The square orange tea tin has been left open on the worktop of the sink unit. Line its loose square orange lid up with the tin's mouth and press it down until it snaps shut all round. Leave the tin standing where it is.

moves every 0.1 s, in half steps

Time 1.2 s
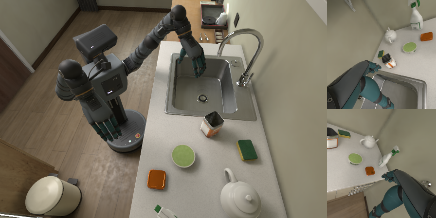C556 R450637326500600500563500422096t515488623i521606624m504606625r487607622l472604602e396638367 L528633395500600500437500578096t515512623i521394624m504394625r487393622l472396602e484633447

R497500503 L496500501
hold
Ri501500500r500489501l500498501
Ri502500500m501500500r500458494l502476507 L497502503
Ri502500500m502500500r502437467l506446496
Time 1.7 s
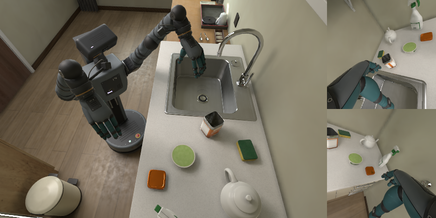C556 R450637326500600500563500422096t515488623i523605624m505606625r487575619l473588608e396638367 L528633395500600500437500578096t515512623i521394624m504394625r487393622l472396602e483633446

Rm502500500r503451448l507440468
Rr502479458l505463455
Rl501490466
hold
Rr500500498l500502495
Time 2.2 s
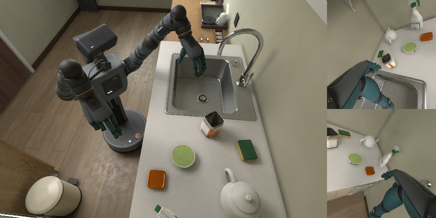C556 R450637326500600500563500422096t515488623i523606624m506606625r490539570l478538562e396638367 L528633395500600500437500578096t515512623i521394624m504394625r487393622l472396602e484633446

R496498501r500500498l500501497 L497498503e503498501
R496490501r500500498l501500498e504490499 L497490503e503490501
R496480501r500500498e504480500 L496478501e501480497
R499468503e504470500 L496468501e502470495
R499458503e506460504 L496458501e497464482
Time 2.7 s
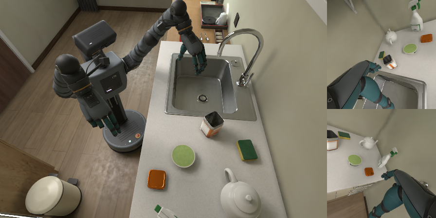C556 R450632326500600500563500422096t515488623i523606624m506606625r490539568l479539560e397633367 L528628395500600500437500578096t515512623i521394624m504394625r487393622l472396602e484628447

R496450501r500501499e514452514 L497450503e487464462
R496446501e522448521 L496448501e487462468
R497450503e515452516 L498452501e496460489
R499454503e510454509 L499452503e502458499
R496458501e504458500 L499454503e502458499
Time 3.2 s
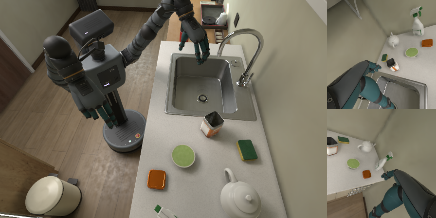C556 R450617326500600500563500422096t515488623i523606624m506606625r490540567l479539560e399619370 L528613395500600499437501578096t515512623i521394624m504394625r487393622l472396602e482616442

R497458503e499460496 L496456501e501460497
R496456501e505458502 L496454501e501458497
R496456501e506458504 L498454501e501458497
R497458503e501460497 L498456501e501460497
R497458503e502458499 L498456501e501460497
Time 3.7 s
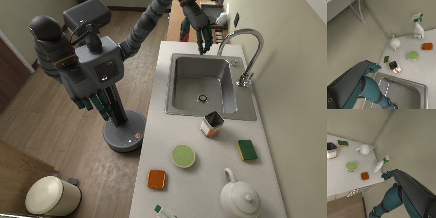C556 R450604326500600500563500422096t515488623i523606624m506606625r490540567l479539560e399607370 L528601395500600499437501578096t515512623i521394624m504394625r487393622l472396602e482604442

R496456501e505458502 L496454501e501458497
R497456503e503458501 L496454501e501458497
R497458503e502458499 L497454503e501460497
R496458501e502458499 L499456503e502460499
R496458501e501460497 L498458501e503460497
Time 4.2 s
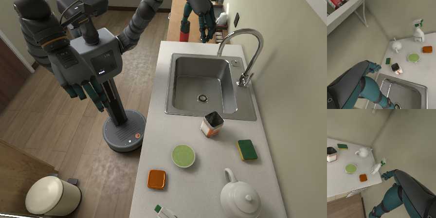C556 R450592326500600500563500422096t515488623i523606624m506606625r490540567l479539560e399594370 L528589395500600499437501578096t515512623i521394624m504394625r487393622l472396602e482591442

R497464503e491466484 L498462501e506460504
R497474503e484474476 L496472501e519458536
R497484503e492484486 L494484502e516474530
L496496506
hold
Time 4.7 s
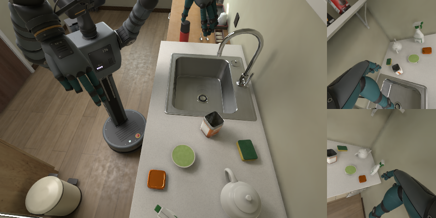C556 R450587326500600500563500422096t515488623i523606624m506606625r490540567l479539560e396588367 L528583395500600500437499578096t515512623i521394624m504394625r487393622l472396602e484583448

hold
R494500502
hold
R496502501
R503516497501504497500
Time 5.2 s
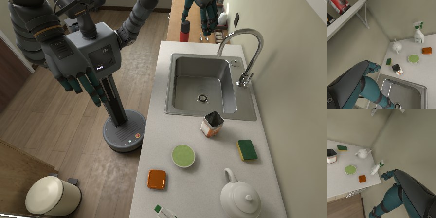C556 R450587326500600500563500422096t515488623i523606624m506606625r490540567l479539560e396588366 L528583395500600500437500578096t515512623i521394624m504394625r487393622l472396602e484583448

R509534490500508496500
R515554483501512493500
R521570477503516490500
R526582472504518488500
R527588472504520488500
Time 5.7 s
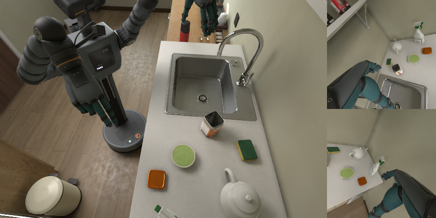C556 R457606319508600502551497414096t515488623i523606624m506606625r490540567l479539560e390599354 L528583395500600500437500578096t515512623i521394624m504394625r487393622l472396602e484583448

R529590471504522488500
R531590470504522488500
R531592470503520486500
R529592471503522486500
R529590469504522488500
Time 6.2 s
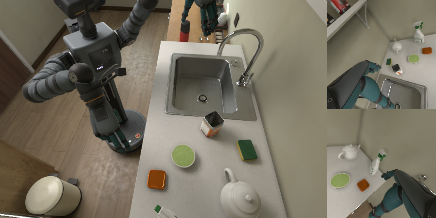C556 R466631311521598502531495405096t515488623i523606624m506606625r490540567l479539560e388614346 L528583395500600500437500578096t515512623i521394624m504394625r487393622l472396602e484583448

R531590470504522488500
R531590470504522488500
R529590471503520486500
R529592471503520486500
R529592471504522488500
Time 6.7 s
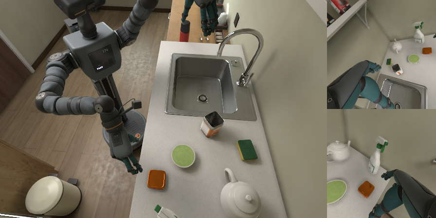C556 R476657302533595501511497401096t515488623i523606624m506606625r490540567l479539560e392626344 L528583395500600500437500578096t515512623i521394624m504394625r487393622l472396602e484583448

R529590471504522488500
R531588470504520488500
R531588470502518488500
R529584471501516491500
R524570475501512493500
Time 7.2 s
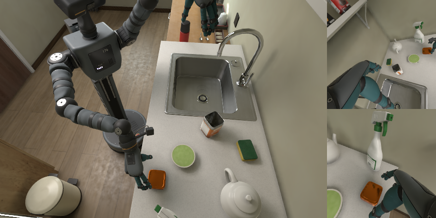C556 R485681293541591497494500400096t515488623i523606624m506606625r490540567l479539560e402638347 L528583395500600500437500578096t515512623i521394624m504394625r487393622l472396602e484583448

R520556479500508494500
R514538486499506496500
R508524493499504498500
R501510497
hold
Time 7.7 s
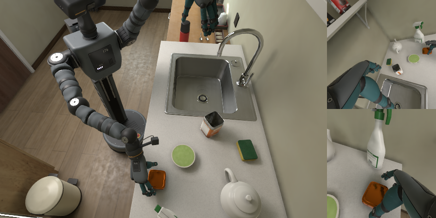C556 R489689289543590496490500400096t515488623i523606624m506606625r490540567l479539560e411643351 L528583395500600500437500578096t515512623i521394624m504394625r487393622l472396602e484583448

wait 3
R495498504
R492496507
hold
hold
R495498504
hold
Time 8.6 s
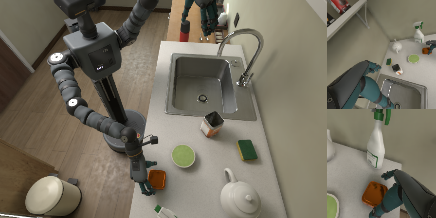C556 R488689290543590496490500400096t515488623i523606624m506606625r490540567l479539560e409643350 L528583395500600500437500578096t515512623i521394624m504394625r487393622l472396602e484583448

Ri500498501
R495506504t500505501i500492501m500495500
R496516506
R496524506t500504501m500495500
R498524505t500506501i501496500m500495500
R495520504t500506500i501495500m500495500
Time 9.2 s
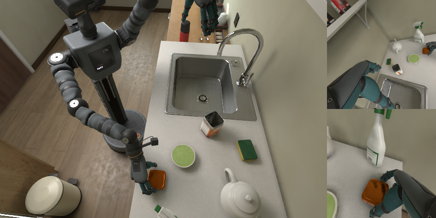C556 R488693290543590496490500400090t515494624i523596625m506600625r490540567l479539560e410645351 L528583395500600500437500578096t515512623i521394624m504394625r487393622l472396602e484583448

R495512504i500495500m500495500
Rt500503500i500495500m500495500
R495504504t499500500i499500500m500495500
Ri500501500m500495500
Rm500494500 L496502501
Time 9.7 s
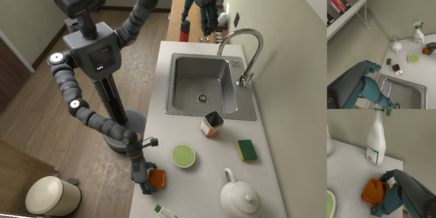C556 R488695290544590495490499400082t514497624i524593625m507595625r490540567l479539560e410646351 L528583395500600500437500578096t515512623i521394624m504394625r487393622l472396602e484583448

Rt500501500
Rm499494500
hold
Rm499499501
Rt501520501i499491501m499491500r500500498l500501498
Rt502537498i499482500m499483499r500500497l500500497
Rt503547493i498476499m499476496r500500497l501500497
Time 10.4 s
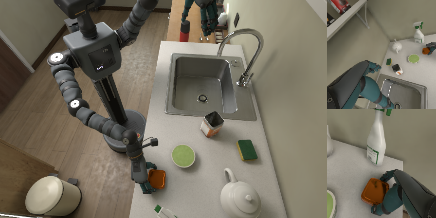C556 R488695290543590495490499400076t515501625i524592626m507592625r490540565l479539558e410646351 L528583395500600500437500578096t515512623i521394624m504394625r487393622l472396602e484583447

Rm499476496r500500497l501500497
Ri498475499m499475496r500500497
Rr500500497l500500498
Rt503545492r500500497l500500498
hold
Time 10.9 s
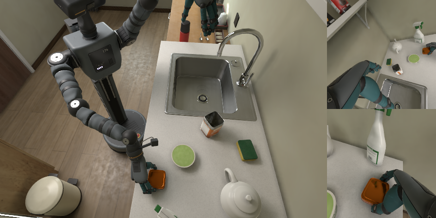C556 R488695290544590495490499400075t515502625i524592626m507592625r490540560l479539554e410646351 L528583395500600500437500578096t515512623i521394624m504394625r487393622l472396602e484583447

Rr500501497l500501498
hold
R498494505
R496480506r500501498l500501499
R497454510
R499434518500498500500
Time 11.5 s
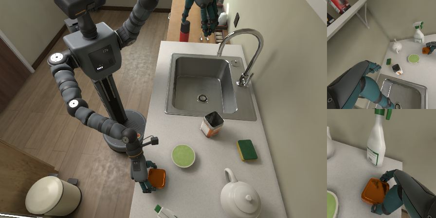C556 R488692291543590495490500400075t515502625i524592626m506592625r490541557l478541552e409644350 L528583395500600500437500578096t515512623i521394624m504394625r487393622l472396602e484583447

R502420525500496500500r499502499l500501499
R505412533500496500500
R509426550500494500500
R514452572500490500500
R518476588500488500500e495498498
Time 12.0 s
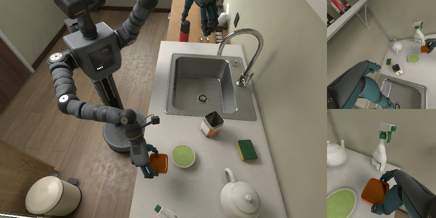C556 R491671303544590497496499400075t515502625i524592626m506592625r490543556l478542551e405635348 L528583395500600500437500578096t515512623i521394624m504394625r487393622l472396602e484583447

R520490593500488500500
R522498597502488499500
R522500597500488500500
R523502594500488500500
R523504594500486500500
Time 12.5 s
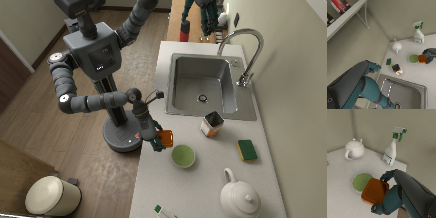C556 R497670329544590502507499400075t515502625i524592626m506592625r490543556l478542551e407635349 L528583395500600500437500578096t515512623i521394624m504394625r487393622l472396602e484583447

R518526583500488500500t502545492
R513558564500492500500
R506576543502494499500
R503578529502496499500
R501568519
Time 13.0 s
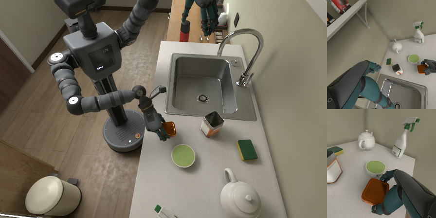C556 R501683344544590505514499401075t514502624i524592626m506592625r490543556l478542551e411642351 L528583395500600500437500578096t515512623i521394624m504394625r487393622l472396602e484583447

R500554511500498500500
R498536505
R497522503
R496510501
hold
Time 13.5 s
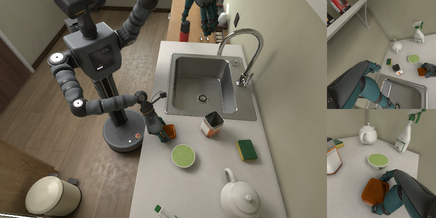C556 R502694346544590506515499401075t514502624i524592626m506592625r490543556l478542551e411647352 L528583395500600500437500578096t515512623i521394624m504394625r487393622l472396602e484583447

hold
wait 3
Lr500503501
Li501500500m501500500r500525500l501510505
Li502500500m502500500r501555484l504540505
Li502500500r502558458l507562483
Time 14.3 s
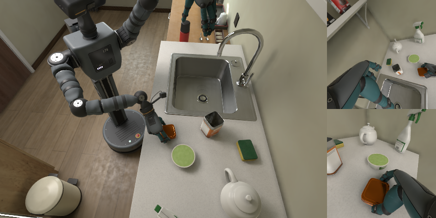C556 R502695346544590506515499401075t514502624i524592626m507592625r490543556l478542551e411647352 L528583395500600500437500578096t515512623i523395624m505394625r488438613l475425609e484583447

Lr502536448l506550456
Lr501511463l503522457
Ll500501478
Lr500499496l500500494
Rt502533497i498482500m500482498 L494504500l501500498
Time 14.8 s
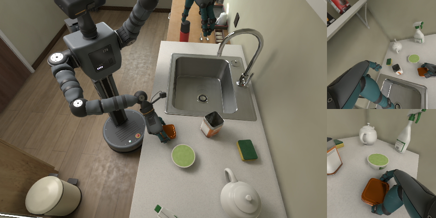C556 R502695346544590506515499401075t514502624i524592626m507592625r490543556l478542551e411647352 L528583395500600500437500578096t515512623i523394624m506394625r490460566l478462563e484583447

R498498501t500510501i499495501m500495500 L491516495501502497500l501500498
Rt500499500i500501500m500501500 L487530490500504496500l501500498
R498496501t500499500i500501500m500501500 L484548483501506493500l500500498
R498492501t500499500i500502500m500502500 L479562474501510493500
R497480499t500499500i500502500m500502500 L473574466503512490500
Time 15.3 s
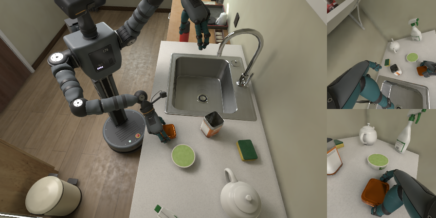C556 R502694346543590506515499401081t513498624i524594626m507594625r490543556l478542551e411647352 L525595390505600501442502581096t515512623i523394624m506394625r490459566l479462560e491585460

R496464500t501495500i500506500m500506500r500499502l500499501 L472582462504514490500l500499499
R488442498t501490499i500508500m500511500r500498504l500498504 L472588462504514490500
R478430494t501491498i500507499m500510500r500499503l501497504 L472588462502514488500r500501500
R452432483t501495499i500505499r500499506l501499505 L472588462502514488500
R429442473 L472588462504514490500e514514486
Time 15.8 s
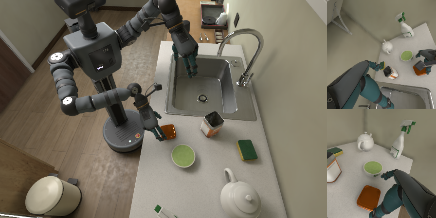C556 R495678343544590506515499401096t515488623i524605625m507606625r490541562l478539556e406639348 L519619379516599503453505588096t515512623i523394624m506394625r490460566l478461559e497590464

R416450467i500502499r500500504l500500503e423486469 L472588462504512490500e509512479
R410456465r500500502 L472586462502512488500e508514473
R410460465r500500502l501500502 L474586461502514488500e508514467
R411460467 L476588462504514488500
R412462469 L474588463504514488500e514528454
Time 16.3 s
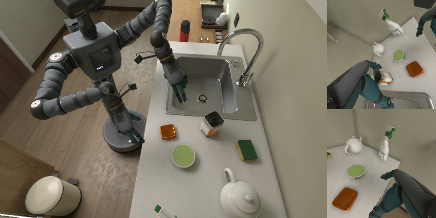C556 R471666334544590506515499401096t515488623i524602626m507606625r490541565l479539559e383635342 L513644368528596505465505594096t515512623i523394624m506394625r490460566l478461559e499593457

R416462469503498501500r500499501 L474586463503514490500e515534451
R429466473 L476586462503512490500e504528447
R442472478 L477586464502512488500e501530444
R457480485 L475588465502514488500e507546443
R473486492 L477586464502514488500e504550440
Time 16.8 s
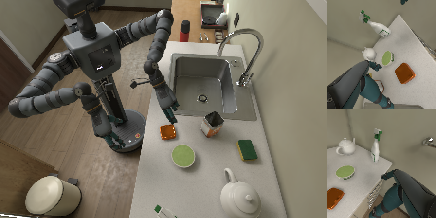C556 R455659327543590507516500401096t515488623i524602626m507606625r490540566l479539559e364632343 L507666358537593503477505597096t515512623i523394624m506394625r490460566l478461559e501602443

R488494498 L480584465503510490500
L480578465501508493500
L479566470500508494500
L484552476500506496500
R500498504 L490538485501504497500
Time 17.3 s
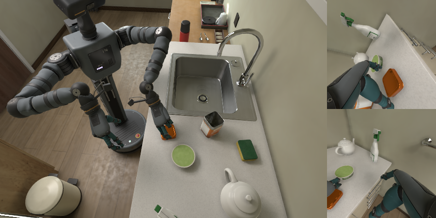C556 R453658326543590507516500401096t515488623i524602626m507606625r490540566l479539559e363632343 L502687348543590502485504599096t515512623i523394624m506394625r490460566l478461559e499614429

L492524490
L495512498
hold
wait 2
L501498502
hold
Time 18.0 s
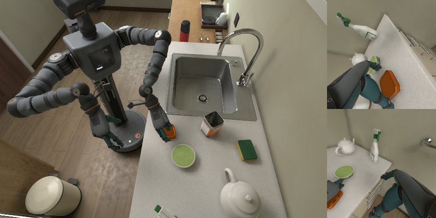C556 R453658327543590507516500401096t515488623i524602626m507606625r490540566l479539559e363632343 L501689347544590502486505599096t515512623i523394624m506394625r490460566l478461559e499616427

R501500502
R503500503
R503500503
hold
hold
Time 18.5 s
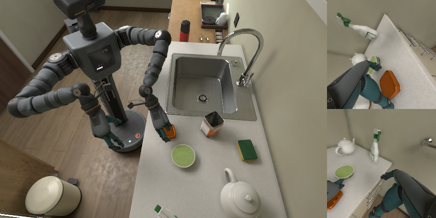C556 R454658326543590507516500401096t515488623i524602626m507606625r490540566l479539559e363632343 L501689346544590502486504599096t515512623i523394624m506394625r490460566l478461559e499616427

L500512504499498498500t500499500i500503501m500501500
L500524504499496498500t500495501i500508501m500505500
L501528502
L501526502t500492501i501505500m500505500
L500520504i501504500m500505500
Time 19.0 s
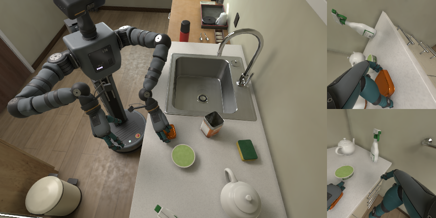C556 R454658326543590507516500401096t515488623i524602626m507606625r490540566l479539559e363632343 L501695346544590503484505599089t515505624i524403625m506400625r490460566l478461559e498620425

L500510504t500495500i500505500m500505500
Lt501494500i500505500m500505500
L501506504t501493500i500506500m500505500
Lt501493500i500506500m500505500
Lt502492501i500506500m501505500
Lt502490501i500505501m500503500
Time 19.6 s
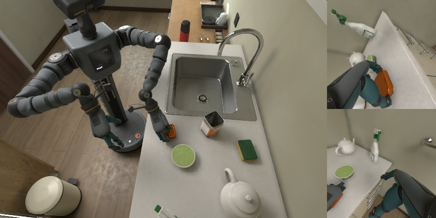C556 R454658326543590507516500401096t515488623i524602626m507606625r490540566l479539559e363632343 L501695346545589502484505599079t513501624i523408625m506407625r490460566l478461559e498620425

Lt503473500i500513501m500511499r500499498l501500498
Lt504456495i499522500m500520498r500500497
Lt505451492i499525499m500523497l501500497
Li499526498m500524496r500500497
Lr500500497l501500498
L500504506r500500497l500500498
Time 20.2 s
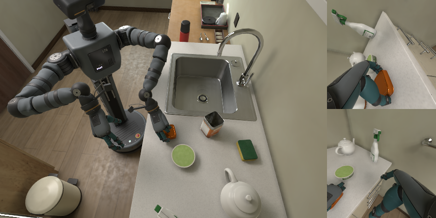C556 R454658326543590507516500401096t515488623i524602626m507606625r490540566l479539559e364632343 L501695346545589502484505599075t513498624i523409625m506408625r490460562l479461555e498620425

L502490506r500500497l500500498
L507470506501498502500
L519442505500496500500t505452491r500499497l500499498
L532424504499494498500
L549416504498490494500
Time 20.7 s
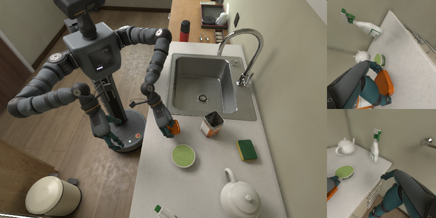C556 R454658326543590507516500401096t515488623i524602626m507606625r490540566l479539559e363632343 L505685347545589504482505598075t514498624i524409625m507408625r490460558l478460553e499615428

L562418503498486494500r500499499l500499498e498468516
L571422504496480495500e496474510
L578428505495478493500e496484506
L582434506496480491500r500499499l500499500
L586444504496480491500
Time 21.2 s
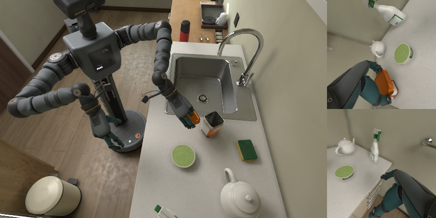C556 R454658326543590507516500401096t515488623i524602626m507606625r490540566l479539559e363632343 L528662347550586510464510593075t514498625i524409625m507408625r490458556l478458551e499609432

L592468504495484493500
L595494507499490496500
L587508508499492496500
L571512506
L549510504499498498500
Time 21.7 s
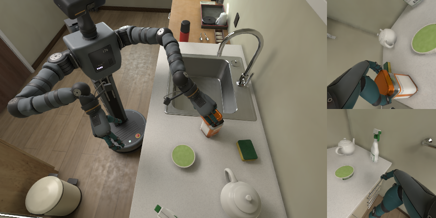C556 R454658326543590507516500401096t515488623i524602626m507606625r490540566l479539559e363632343 L551662348551585513456512589075t514498625i524409625m507408625r490458556l478458551e501615430

L532506504499498498500
R499498503 L514502503
hold
hold
hold
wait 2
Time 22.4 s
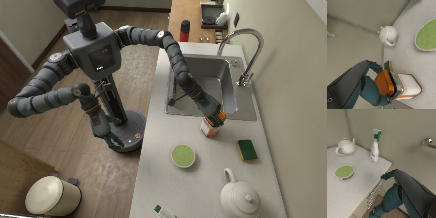C556 R454658326543590507516500401096t515488623i524602626m507606625r490540566l479539559e363632343 L554662348551585513456513589075t514498625i524409625m507408625r490458556l478458551e501618429

L497498508
hold
hold
hold
L498508505
L499514507497500499500
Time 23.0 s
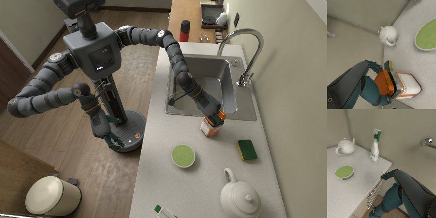C556 R454658326543590507516500401096t515488623i524602626m507606625r490540566l479539559e363632343 L554663349551585513456513589075t514498625i524409625m507408625r490458556l478458551e501618429

L500518506e499504496
L500516504
L497510503
L499508503
L503504503
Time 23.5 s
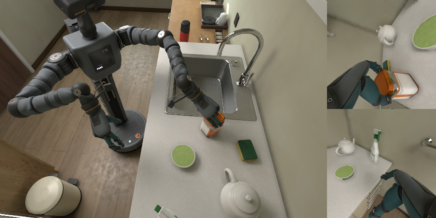C556 R454658326543590507516500401096t515488623i524602626m507606625r490540566l479539559e363632343 L555667349552585512456514588075t514498625i524409625m507408625r490458556l478458551e501618429

L503502503
L503500503501500502500
L501500504501500504500
L501502504503500507500
L501504504504500511500
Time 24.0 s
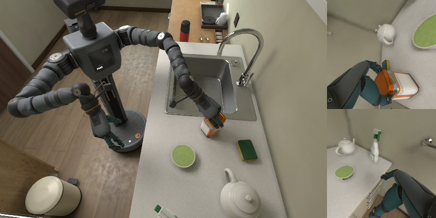C556 R454658326543590507516500401096t515488623i524602626m507606625r490540566l479539559e363632343 L556667349549586514455511589075t514498625i524409625m507408625r490458556l478458551e501620428

L501506504503500512500
L500508504502500510500
L498510505502500506500
L495512504
hold
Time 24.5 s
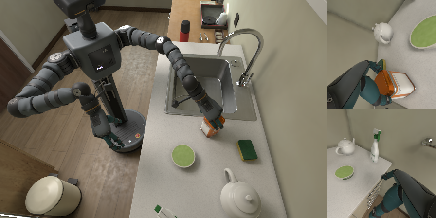C556 R454658326543590507516500401096t515488623i524602626m507606625r490540566l479539559e363632343 L556670349542589516454506589075t514498625i524409625m507408625r490458556l478458551e500623425

hold
hold
L498506505
L498512505
L499518507
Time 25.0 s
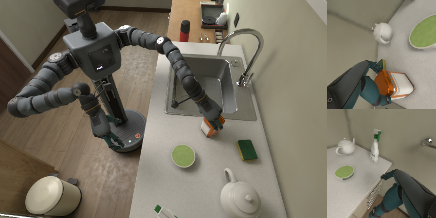C556 R454658327543590507516500401096t515488623i524602626m507606625r490540566l479539559e363632343 L556671348543589515455506589075t513498624i524409625m507408625r490458556l478458551e500623425

L499524507t506453491m499524497r500499499
L499528507
L500532506
L500534506t510453492
L500536506t507452491m500523496
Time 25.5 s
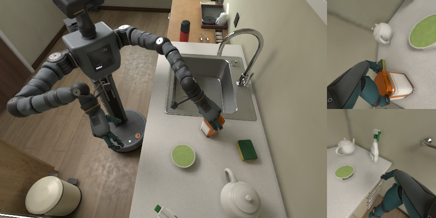C556 R454658327543590507516500401096t515488623i524602626m507606625r490540566l479539559e364632343 L555671348544589515454507589075t510498624i523409625m506408625r490457556l478458551e500624425

hold
hold
hold
L503524507t504475499i500512500m500512499
L501514508t501500500i500500501m500500501
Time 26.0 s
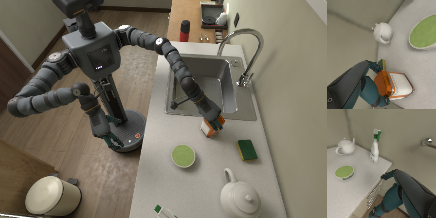C556 R454658326543590507516500401096t515488623i524602626m507606625r490540566l479539559e364632343 L555672348543589515454507588075t509498624i523409625m506407625r490457556l478458551e499625424

L500506506t500501500i500499500m500499500
L502498506t500502500i500499500m500499500
L500490506t500501500i500499500m500499500
L497486508t500501500i500498500m500498500
L495478509t503508500i500493500m500492500r500501504l501502502
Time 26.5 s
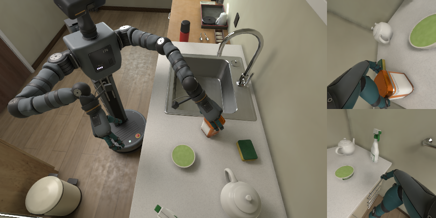C556 R454658326543590507516500401096t515488623i524602626m507606625r490540566l479539559e363632343 L556671348542589516454506589081t509502623i523406625m505405625r490457556l478458551e500624425

L495464509t504511499i500489499m501489500l500501503
L490446513t505509499r500502507l501502505
L481434523i500495499l500501504
L466440539t502501500r500500503e511446543
L453456554r500500502l500500502
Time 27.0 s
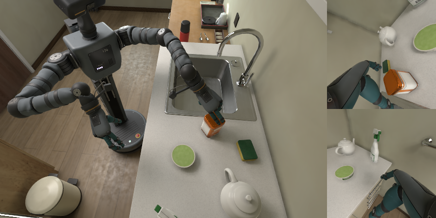C556 R454658326543590507516500401096t515488623i524602626m507606625r490540566l479539559e363632343 L552657353543589515455506589096t514513623i523394624m506394625r490459563l478460557e501614432

L450468559t501499500r500500502
L454472553l501500502
L465480542r500500502
L475486529
L483492517
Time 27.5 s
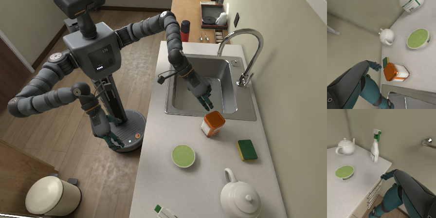C556 R454658327543590507516500401096t515488623i524602626m507606625r490540566l479539559e363632343 L542650364543589515455506589096t515512623i523394624m506394625r490459566l479460559e504605447

hold
hold
hold
hold
hold
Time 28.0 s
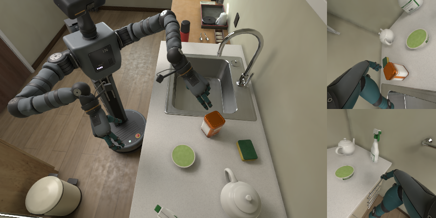C556 R454658326543590507516500401096t515488623i524602626m507606625r490540566l479539559e364632343 L540649365542589516455506589096t515512623i523394624m506394625r490459566l479460559e504605447

L499500503
hold
hold
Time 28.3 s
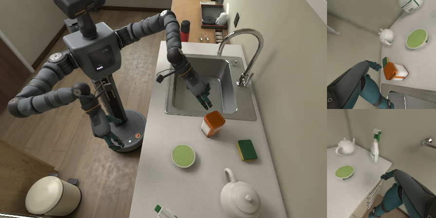C556 R454658326543590507516500401096t515488623i524602626m507606625r490540566l479539559e363632343 L540650365542589516455506589096t515512623i523394624m506394625r490459566l479460559e504605447

hold
L499500503
done
